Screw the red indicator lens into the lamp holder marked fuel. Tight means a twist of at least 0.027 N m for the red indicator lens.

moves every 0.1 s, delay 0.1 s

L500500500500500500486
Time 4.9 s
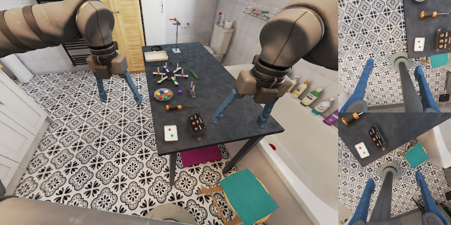C548 R553584314500600500599500487124e629537285 L455585340500600500599500488124e378530307

L503502501500498500500
L507506502500495499473
L516513506500489499500
L525521509500482498460
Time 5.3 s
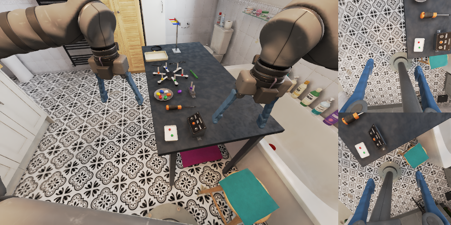C548 R553584314500600500599500487124e629537285 L456586340500600500600500491122e379531308

L535531512499473497470
L543539515499466496483
L547545517499461495500
L550548517499458494486
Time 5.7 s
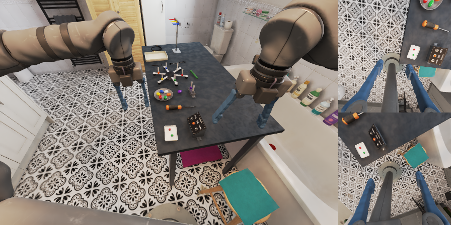C548 R553584314500600500599500487124e629537285 L468596345503600499597497523070e386536315

L549550517498457494500
L548552517497457494486
L546554516497457494500
L543556515497457494477
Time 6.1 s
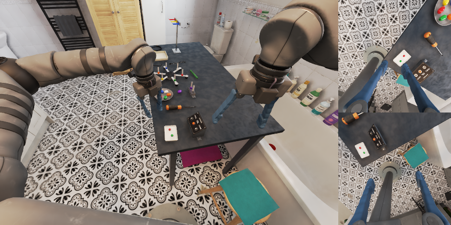C548 R553584314500600500599500487124e629537285 L484613350509600499574494567043e397549324

L539556514496457494500
L534556512495458494500
L527552510495461494500e518550499
L519547507496466495500
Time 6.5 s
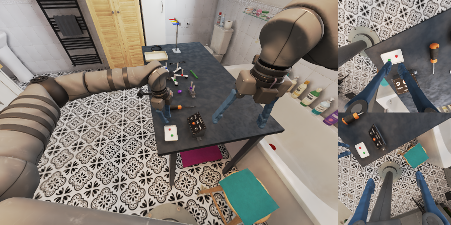C548 R553584314500600500599500487124e629537285 L497632355515599499532496595020e407565328

L512537505497473496500
L506527503498481497500
L503517502499488498500
L501511501
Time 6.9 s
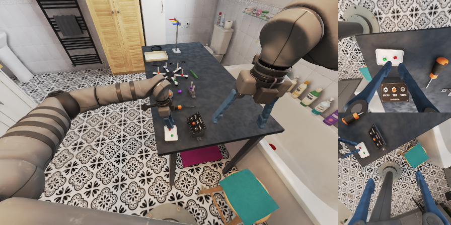C548 R553584313500600500599500487124e629537285 L501644356519598500502500600020e411577327

L500507500500497500500
L500504500500499500500
hold
hold
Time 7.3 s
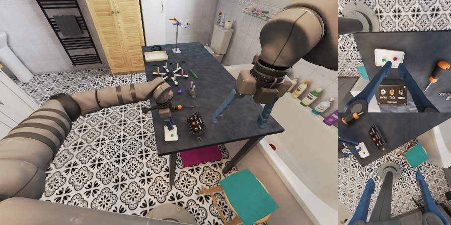C548 R553584313500600500599500487124e629537285 L502647356520598500498500600020e411580326

hold
L500505500
L501511500
L501517500
L501520500
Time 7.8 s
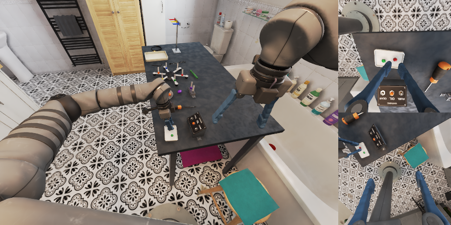C548 R553584314500600500599500487124e629537285 L502649356520598500498500600020e411581326

L501518500
L500514500
L500510500
L500507500
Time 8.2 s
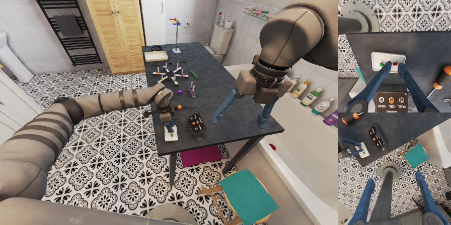C548 R553584313500600500599500487124e629537285 L502655356520598500498500600020e412584325

hold
hold
L500502500500500500490
L500502500500500500490
L500502500500500500490
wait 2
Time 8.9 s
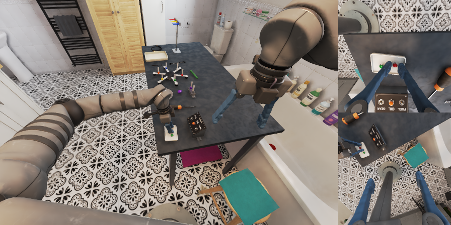C548 R553584314500600500599500487124e629537285 L502656357520598500498500600020e412584325

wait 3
L500498500500500500508
L501494500500499499500
L502485501500496498500
L504477502500491496500
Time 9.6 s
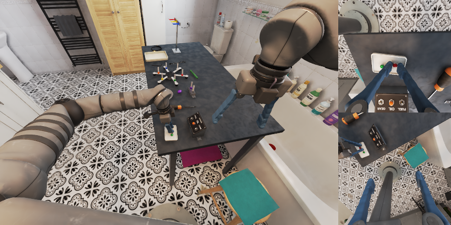C548 R553584314500600500599500487124e629537285 L502655356520598500498500600015e412584325

L509471505501482493500
L513469508500473489500
L518468510499462484500
L522470513496454480500e493526487
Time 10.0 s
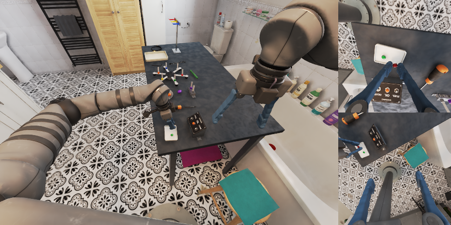C548 R553584313500600500599500487124e629537285 L504647358526596505480500598015e409583324

L526474515493449478500e500533485
L529479517490448476500
L532484517487448475500
L532489517485450475500
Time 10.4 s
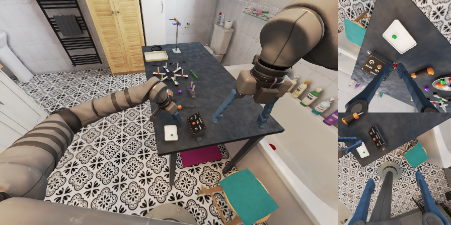C548 R553584314500600500599500487124e629537285 L514636363544588520428521566015e410596319

L529496515485456478500e520532487
L524501512486464481500e516524490
L517504508489474485500e512518492
L512505505492482489500
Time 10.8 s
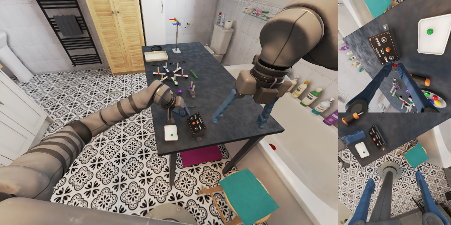C548 R553584313500600500599500487124e629537285 L522635368552581528415546524015e415604316

L508505502495490494500
L505505502497495497500e502501500
L503503501e499495503
Le497493504
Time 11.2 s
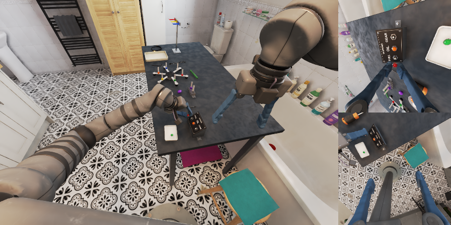C548 R553584313500600500599500487124e629537285 L526637369554578531417556506015e418607314

L501501500
hold
hold
hold
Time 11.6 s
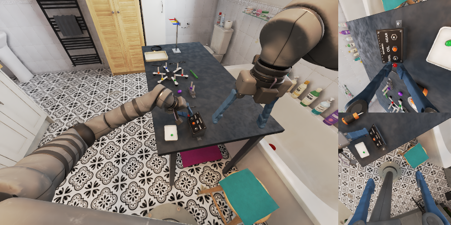C548 R553584314500600500599500487124e629537285 L526637369555578531417556505015e417606315

L502504501
L505508502
L508513503
L509514503
L508513502
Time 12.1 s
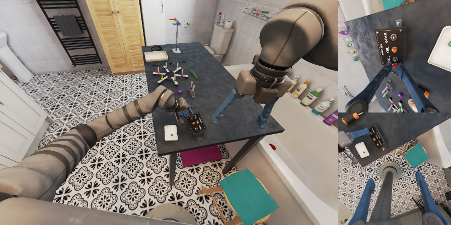C548 R553584313500600500599500487124e629537285 L528640370555578531417556505015e419606315

L507510501
L505507501
L504505501
L503503500
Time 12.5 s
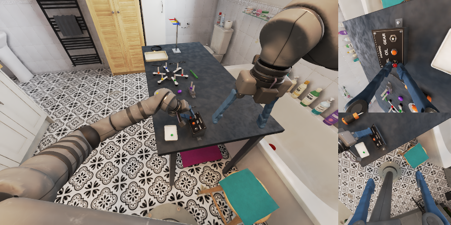C548 R553584314500600500599500487124e629537285 L530643371554578531417556505015e421608314

L502503500
L501502500503503500500
L501501500506508501500
L501500500511516502500
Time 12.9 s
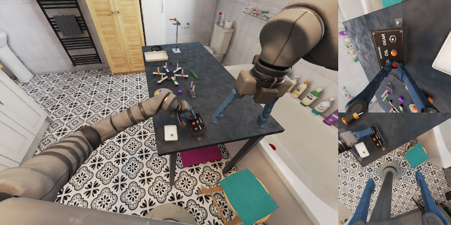C548 R553584313500600500599500487124e629537285 L531644371555577531417556508015e422609314

L502500500516524504500
L502500499523533505500
L503499499528541506500
L503500498533547507500
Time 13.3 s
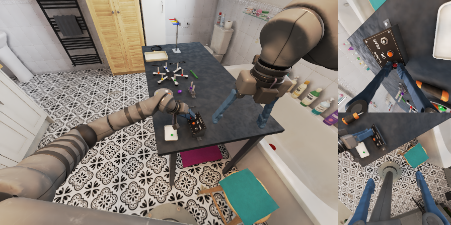C548 R553584314500600500599500487124e629537285 L532644371561574529423547542015e418607315

L502500497535551508500
L502500497537553508500
L501500496538554508500
L500501496538554508500
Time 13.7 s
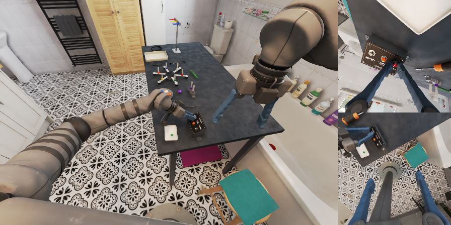C548 R553584313500600500599500487124e629537285 L533643369570569518463514592015e414600318

L499501496538554508500
L498502497538554508500
L498502497538554508500
L497503498538554508500
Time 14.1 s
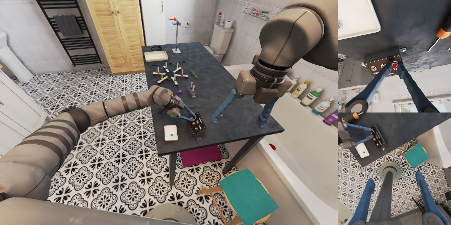C548 R553584313500600500599500487124e629537285 L533643368571570503525470592015e414592322

L496503498538554508500
L496503499538554508500
L495503500537553508500
L495503501535550508500
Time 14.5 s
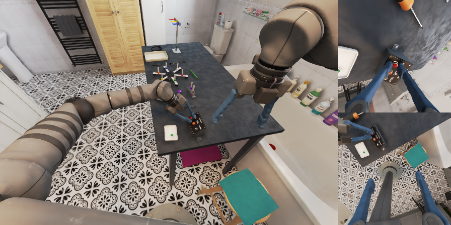C548 R553584314500600500599500487124e629537285 L532644366562578492576443530015e421582328

L495503501531544507500
L496502502523533506500
L497502502516523504500
L497501502509513503500
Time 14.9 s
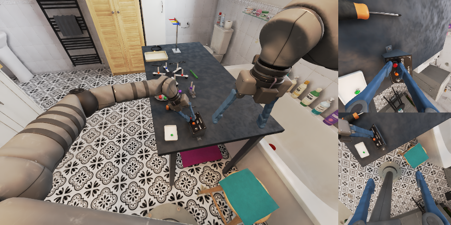C548 R553584314500600500599500487124e629537285 L531645366554584491582446481015e424578330

L498501502
hold
hold
hold
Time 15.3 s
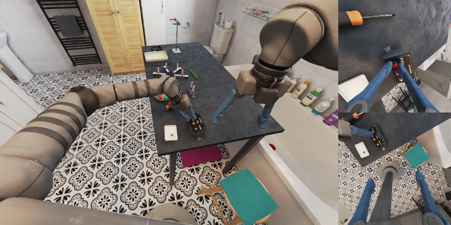C548 R553584314500600500599500487124e629537285 L531645366552585492580448471015e426576331

L499501501500499500510
L499500500500498500505
L499499500498495500500
L498497500495490501500
L499496500490481501500
L500496501486471501500
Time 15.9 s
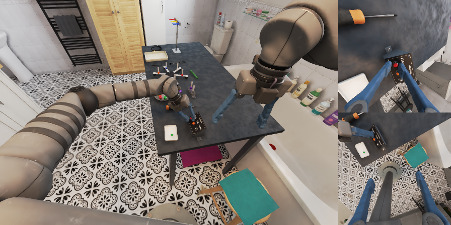C548 R553584313500600500599500487124e629537285 L531645366552585492582448476020e425576331

L502497501480460501500e494508497
L503498502476451500500
L502499503471444499500
L501499503468439498500
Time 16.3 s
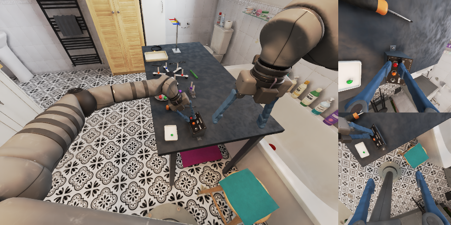C548 R553584313500600500599500487124e629537285 L531644367553585497583449522020e423578330

L500499503466437496500
L500500502466436495500
L500502502466436494500
L500502501465436493500e494525489
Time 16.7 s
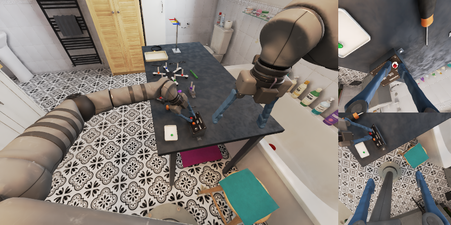C548 R553584313500600500599500487124e629537285 L531643368555583504541469586020e421582328

L500501501463437492500
L500501501462438492500
L500500500461439492500
L500500500460440492500
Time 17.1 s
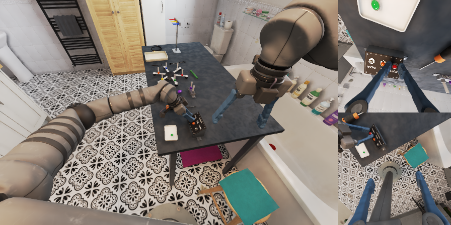C548 R553584314500600500599500487124e629537285 L531644368556582510469510594020e420590325

L500500500460440491500
L500500500459440491500
L501501500459440491500
L501500500459441492500
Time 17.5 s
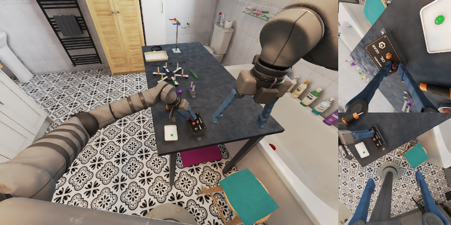C548 R553584313500600500599500487124e629537285 L531644368556582511422549538020e421598321

L501501500459441492500
L501501500459441492500e515524487
L502503500459440492500
L502503500459440492500e513518489
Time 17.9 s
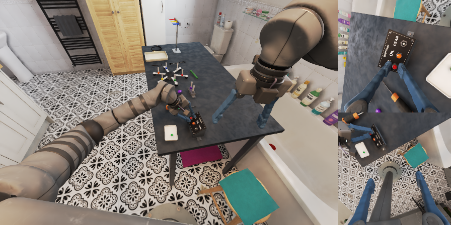C548 R553584313500600500599500487124e629537285 L531644368556582511429555456020e425605317

L502503501460440492500e509511493
L501501501461442492500e504505497
L501500500467452493500e501501500
L500500500476465495492e500499501
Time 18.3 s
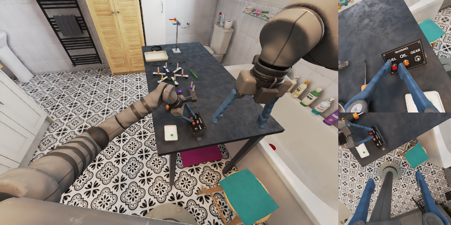C548 R553584313500600500599500487124e629537285 L532645369556582511485524404020e429610314

L500500500486480497500
L500500500
hold
L500500499500501500500
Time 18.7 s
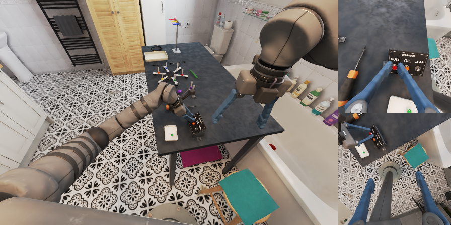C548 R553584314500600500599500487124e629537285 L532645369556582511517502401015e429610314

L500500499505508501500
L500500499512517503496
L500500499523533505500
L500500499532546507500
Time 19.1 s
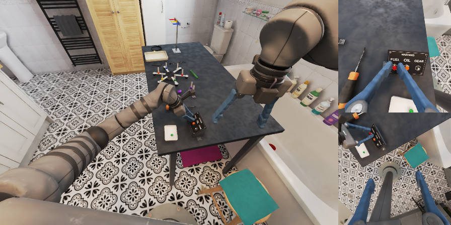C548 R553584313500600500599500487124e629537285 L532645368556582511510507401015e428609315

L500500500538555508500
L500501500540558509500
L500501500541559509500
L500500500541559509500
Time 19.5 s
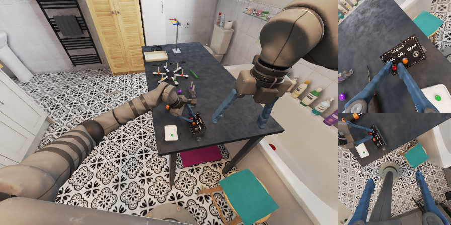C548 R553584313500600500599500487124e629537285 L532645368556582511453543422015e424603319

L500500500541560508500
L500500500541560508500
L500500501541560508500
L500500501541559509500
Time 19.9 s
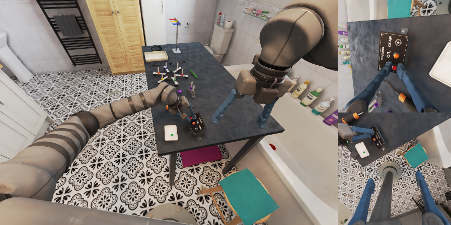C548 R553584313500600500599500487124e629537285 L532645368557582511418557496015e421595322

L500500501541559509500
L500500501541559509500
L500500500541560508500
L500500500541560508500
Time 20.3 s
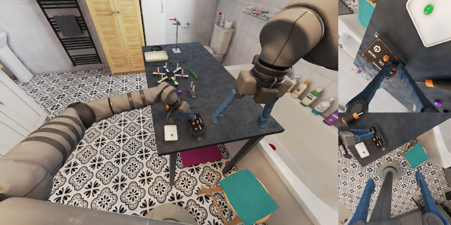C548 R553584314500600500599500487124e629537285 L532645368556582511439532573015e420588326

L500500500541560508500
L500500500541559508500
L500500500541559509500
L500500500541560509500
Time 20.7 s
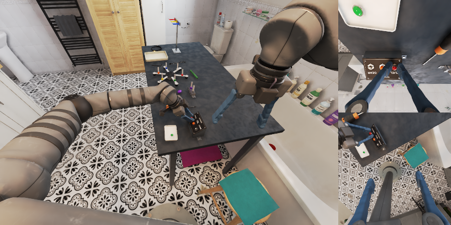C548 R553584313500600500599500487124e629537285 L532645369557582511503485599015e419581328

L500500499541560509500
L500500499541560509500
L500500499541560508500
L500500499541560509500
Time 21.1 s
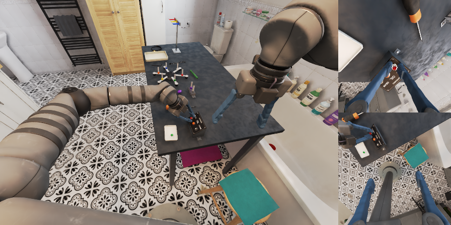C548 R553584313500600500599500487124e629537285 L532645369556582511564448556015e419575330

L500500499541560509500
L499500499540557509500
L499500499533548507500
L499500499524536505510
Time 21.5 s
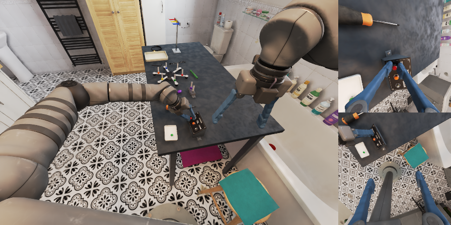C548 R553584313500600500599500487124e629537285 L532645369556582511581447475015e420570331

L499501499514521503505
hold
hold
hold
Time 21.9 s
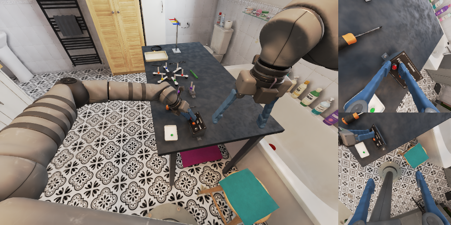C548 R553584313500600500599500487124e629537285 L532645368557582511569460440025e420568331

hold
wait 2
L499498500495492499500
L499497500488483498500
L498497500477467496500
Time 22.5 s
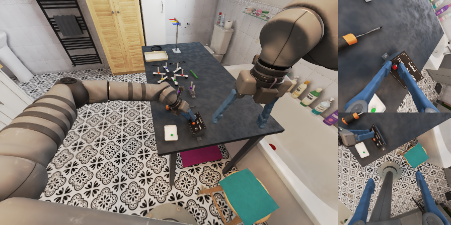C548 R553584314500600500599500487124e629537285 L532645368557582511570459442020e420568331

L499497500469455494500
L499499499463446492500
L500499500461443492500
L500500499460442492500
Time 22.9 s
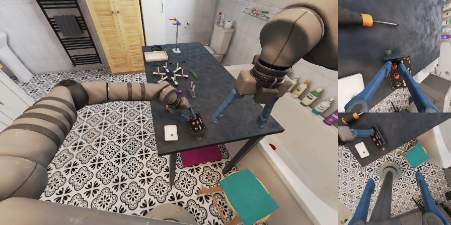C548 R553584313500600500599500487124e629537285 L531644368556582511583444493020e419570331

L500499501460442492500
L500500500460441491500
L500500500460441491500
L500501499460441491500
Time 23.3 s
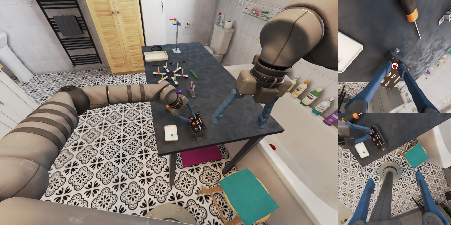C548 R553584314500600500599500487124e629537285 L531644368556582511555453569020e419575330

L501500500460442492500
L500500500460442492500
L501500500460442492500
L500500500460441492500
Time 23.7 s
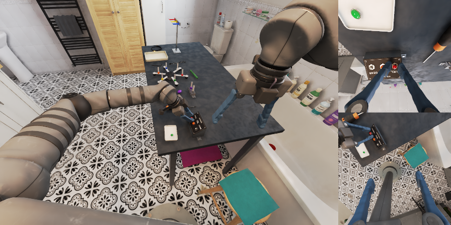C548 R553584314500600500599500487124e629537285 L531644368556582511490493599020e419581328

L501500500460441492500
L500500500460441492500
L500500500460441491500
L500500500460441492500
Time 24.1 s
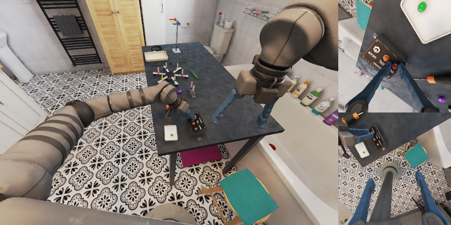C548 R553584313500600500599500487124e629537285 L531644368556582511432538563020e419588326

L500501500460442492500
L501501500460442492500
L502502500460442492500
L502502500460441492500
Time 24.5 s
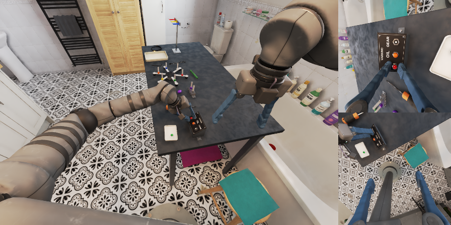C548 R553584313500600500599500487124e629537285 L531644368556582511419557485020e421595323

L502503501460441492500e512526487
L502502500460441492500
L501502500462444492500
L501501500468453493500
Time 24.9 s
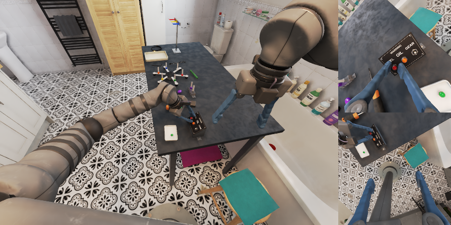C548 R553584314500600500599500487124e629537285 L532645368556582511468534411020e426605318

L500501500476465495492
L500500500486480497500
L501500500494491499500
hold
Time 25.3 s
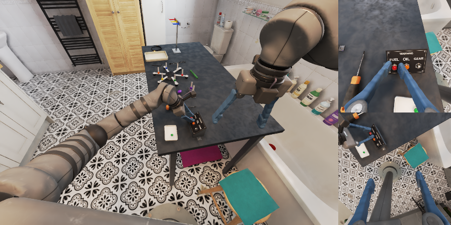C548 R553584314500600500599500487124e629537285 L532645369557582511505510401016e427608316

L500500500501501501500
L500500500505508501496
L500500500512517503500
L500500500523533505500
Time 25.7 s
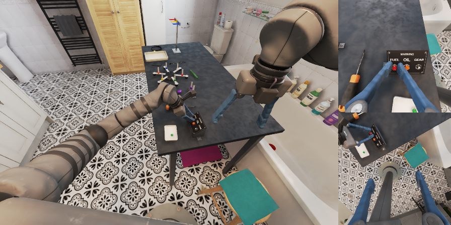C548 R553584313500600500599500487124e629537285 L532645369556582511505510401015e428608316

L500500500532546507500
L500500500538555508500
L500500500540559508500
L500500500541560508500
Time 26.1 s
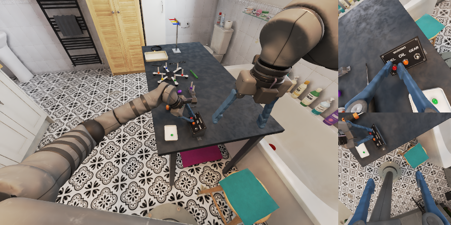C548 R553584314500600500599500487124e629537285 L532645368556582511460539417015e425603319

L500500500541560508500
L500500501542560508500
L500500501542560509500
L500500501542560509500
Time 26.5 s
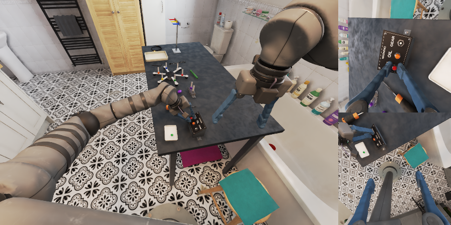C548 R553584314500600500599500487124e629537285 L532645368556582511419557487015e421596323

L500500501542560508500
L501499501541560508500
L501499501541560508500
L501499501541560508500
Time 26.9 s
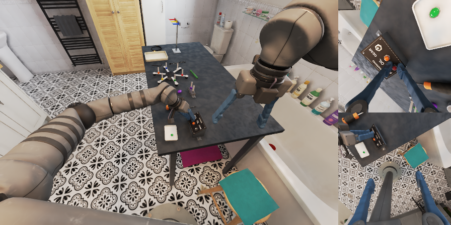C548 R553584314500600500599500487124e629537285 L532645368556582511435536567015e420588326

L501499500542560508500
L501499500542560508500
L501499500542560508500
L501499500541560509500
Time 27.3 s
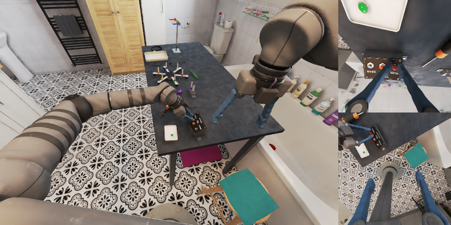C548 R553584313500600500599500487124e629537285 L532645369556582511496489599015e419582328

L501499499541560509500
L501500499541560509500
L500500499541560508500
L500500499541560509500
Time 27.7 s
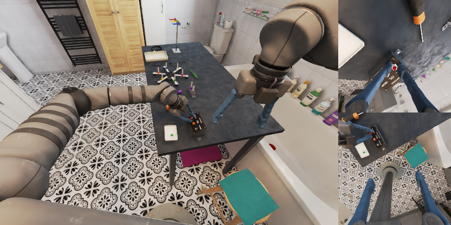C548 R553584313500600500599500487124e629537285 L532645369556582511560450562015e420575330

L500500499541560509500
L500500499541560509500
L500500499540558509500
L499500499533549507500
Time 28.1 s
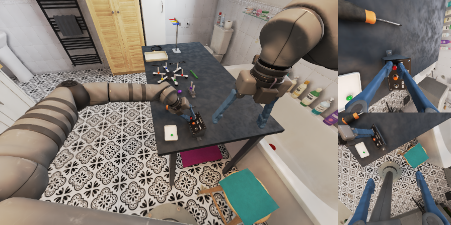C548 R553584313500600500599500487124e629537285 L532645369556582511582446481015e420570331

L499500499525536505510
L499500499514521503505
hold
L499500500502503501500
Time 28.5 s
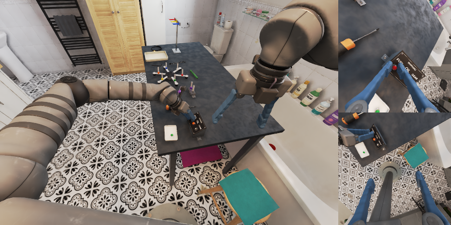C548 R553584313500600500599500487124e629537285 L532645369557582511563465431015e421567332

hold
L500500501
hold
hold
L499499500494492499500
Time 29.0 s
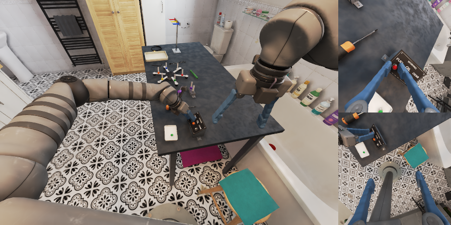C548 R553584313500600500599500487124e629537285 L532645368556582511562467428020e421567332

L498497500488482497500
L498497500477466495500
L498498500468453493500
L499499500462445492500
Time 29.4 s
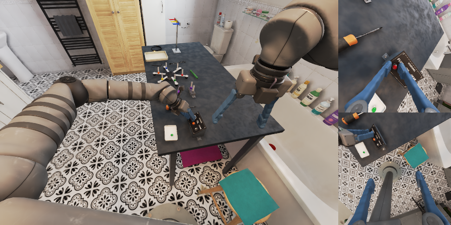C548 R553584313500600500599500487124e629537285 L532644368556582511572458445020e420568332

L500500500459441492500
L500500500459440492500
L500500500458440491500
L500500500459440491500
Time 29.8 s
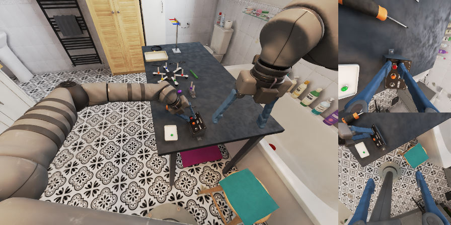C548 R553584313500600500599500487124e629537285 L531644368556582511579443523020e419572331

L500500500459440491500
L501500500459440492500
L501500500459440492500
L500500500459440491500
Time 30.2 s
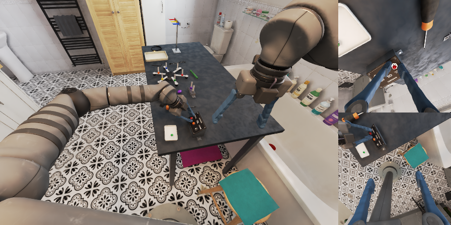C548 R553584313500600500599500487124e629537285 L531644369556582511524471593020e419579329

L500500500459440491500
L500500499459440491500
L500500500459440492500
L501500500459440492500
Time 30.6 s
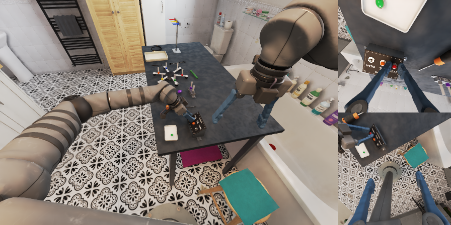C548 R553584314500600500599500487124e629537285 L531644369556582511463513592020e419584327

L500500500459440492500
L500500500459440491500
L500500500459439491500
L501501500459439491500
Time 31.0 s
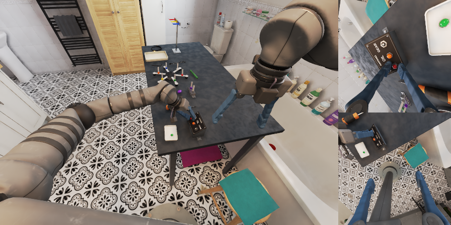C548 R553584313500600500599500487124e629537285 L531644368556582511420551532020e420590325

L502502500459440492500
L502503500459440492500
L502503500459440492500
L502502500459440491500
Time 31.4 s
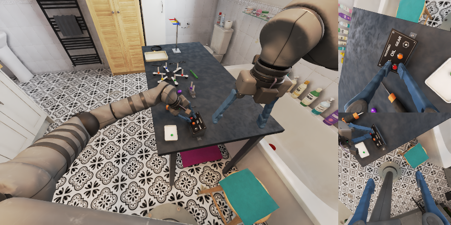C548 R553584314500600500599500487124e629537285 L532645369556582511433553449020e422598321

L502501500460442491500
L501501501467452493500
L500501500475464495492
L500501500486479497500
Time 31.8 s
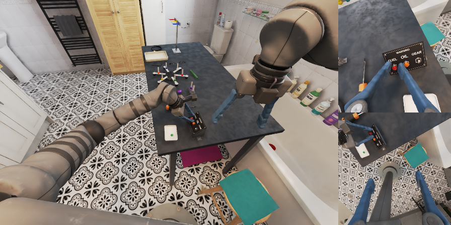C548 R553584314500600500599500487124e629537285 L532645369556582511489521403020e426605317

L501500500493490499500
L501500500
L501500500501501500500
L501500500506509501500
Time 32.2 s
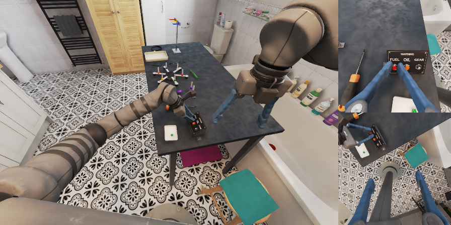C548 R553584314500600500599500487124e629537285 L532645369556582511508508401015e427607316

L501500500513518502496
L501500500523534505500
L501500500533548507500
L501500500539557508500
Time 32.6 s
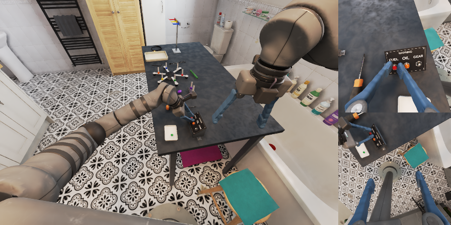C548 R553584313500600500599500487124e629537285 L532645369556582511490521403015e426605317

L500500500542561508500
L500500500542561509500
L500500501543561509500
L500500501543561509500
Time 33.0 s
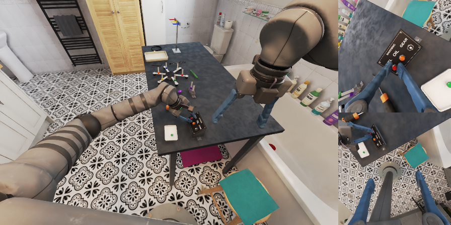C548 R553584313500600500599500487124e629537285 L532645368556582511427555459015e422596322

L501500501543562508500
L501500501542562509500
L501500501542561509500
L501500501543561508500
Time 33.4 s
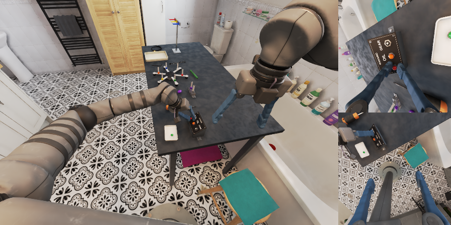C548 R553584314500600500599500487124e629537285 L532645368556582511421550535015e420590325

L501500501543562508500
L501500501543562508500
L501500501542562509500
L501500500542561509500
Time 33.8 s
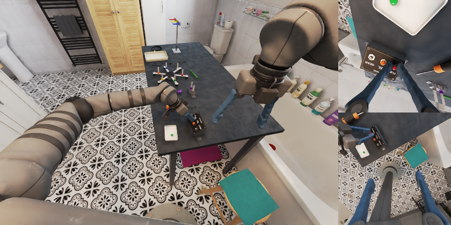C548 R553584314500600500599500487124e629537285 L532645369557582511467510594015e419583327

L501500500543561509500
L501500500543562509500
L501500500542562509500
L500500500542562509500
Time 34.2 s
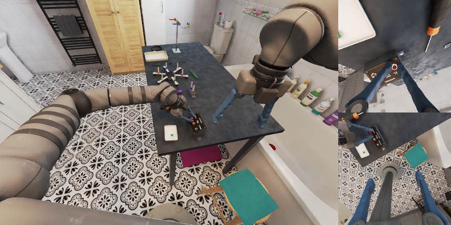C548 R553584313500600500599500487124e629537285 L532645369556582511538462584015e420577329

L500500500542561509500
L500500500543561509500
L500501500542561508500
L500501501538556508500
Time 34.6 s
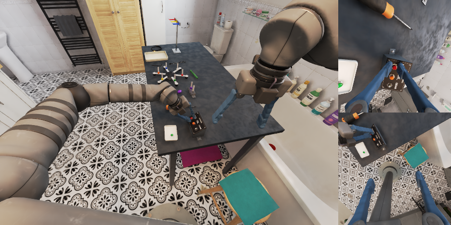C548 R553584313500600500599500487124e629537285 L532645369556582511581443513015e420571331

L500501501534549507500
L500501501526537506500
L500501500519527504500
L500501500512517503500
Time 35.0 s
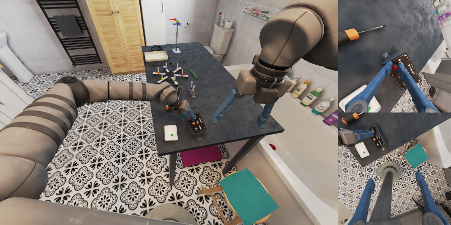C548 R553584313500600500599500487124e629537285 L532645369556582511572458444015e421567332

L500501501507511502500
L500501501504506501500
hold
hold
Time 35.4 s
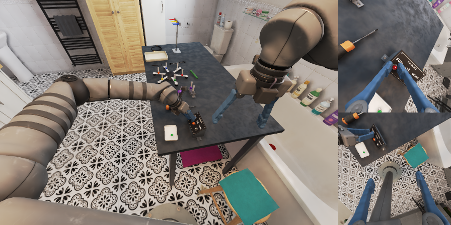C548 R553584314500600500599500487124e629537285 L532645369556582511562467429015e421566332

hold
L500501501500500500510
L500501501500500500506
hold
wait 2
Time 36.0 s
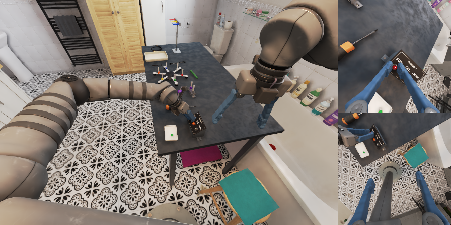C548 R553584314500600500599500487124e629537285 L532645369556582511561467428015e421566332

L500501501
hold
L498497500
L495492499
L490483498
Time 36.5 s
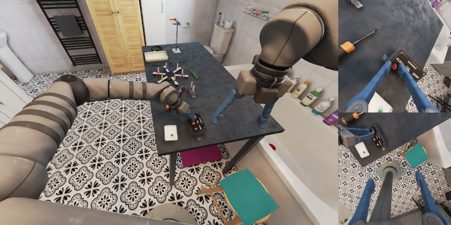C548 R553584314500600500599500487124e629537285 L532645369556582511562467428021e421566332

L486474496500500500529
L482464497
L481458496
L483457496
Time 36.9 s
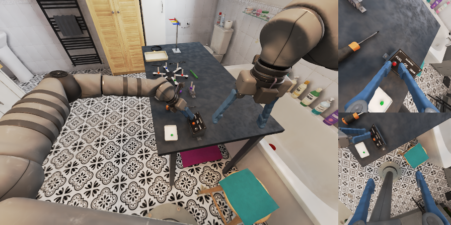C548 R553584313500600500599500487124e629537284 L528638368556582511562468428021e416561331

L486462496
L490471497
L493480499
L497489499
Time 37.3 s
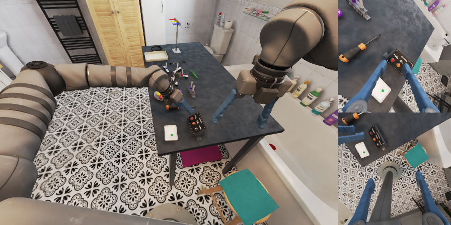C548 R553584313500600500599500487124e629537285 L523624367556582512562468428050e409554330

hold
hold
hold
L500500500
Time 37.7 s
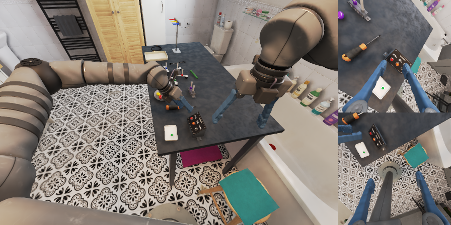C548 R553584314500600500599500487124e629537285 L522621366556582511562468428050e409552329

hold
hold
hold
hold
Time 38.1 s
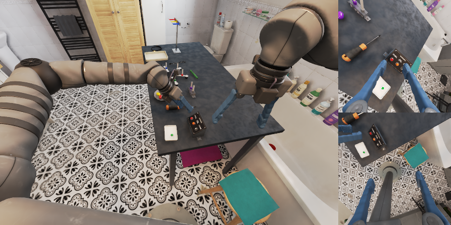C548 R553584313500600500599500487124e629537285 L522621366556582511562468428050e409552329

hold
hold
hold
hold
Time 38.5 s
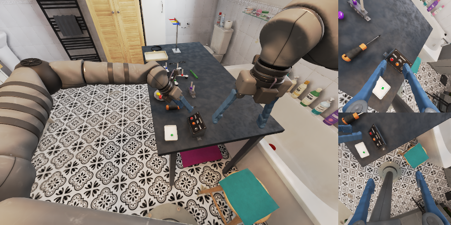C548 R553584314500600500599500487124e629537285 L522621366556582511562468428050e409552329

done
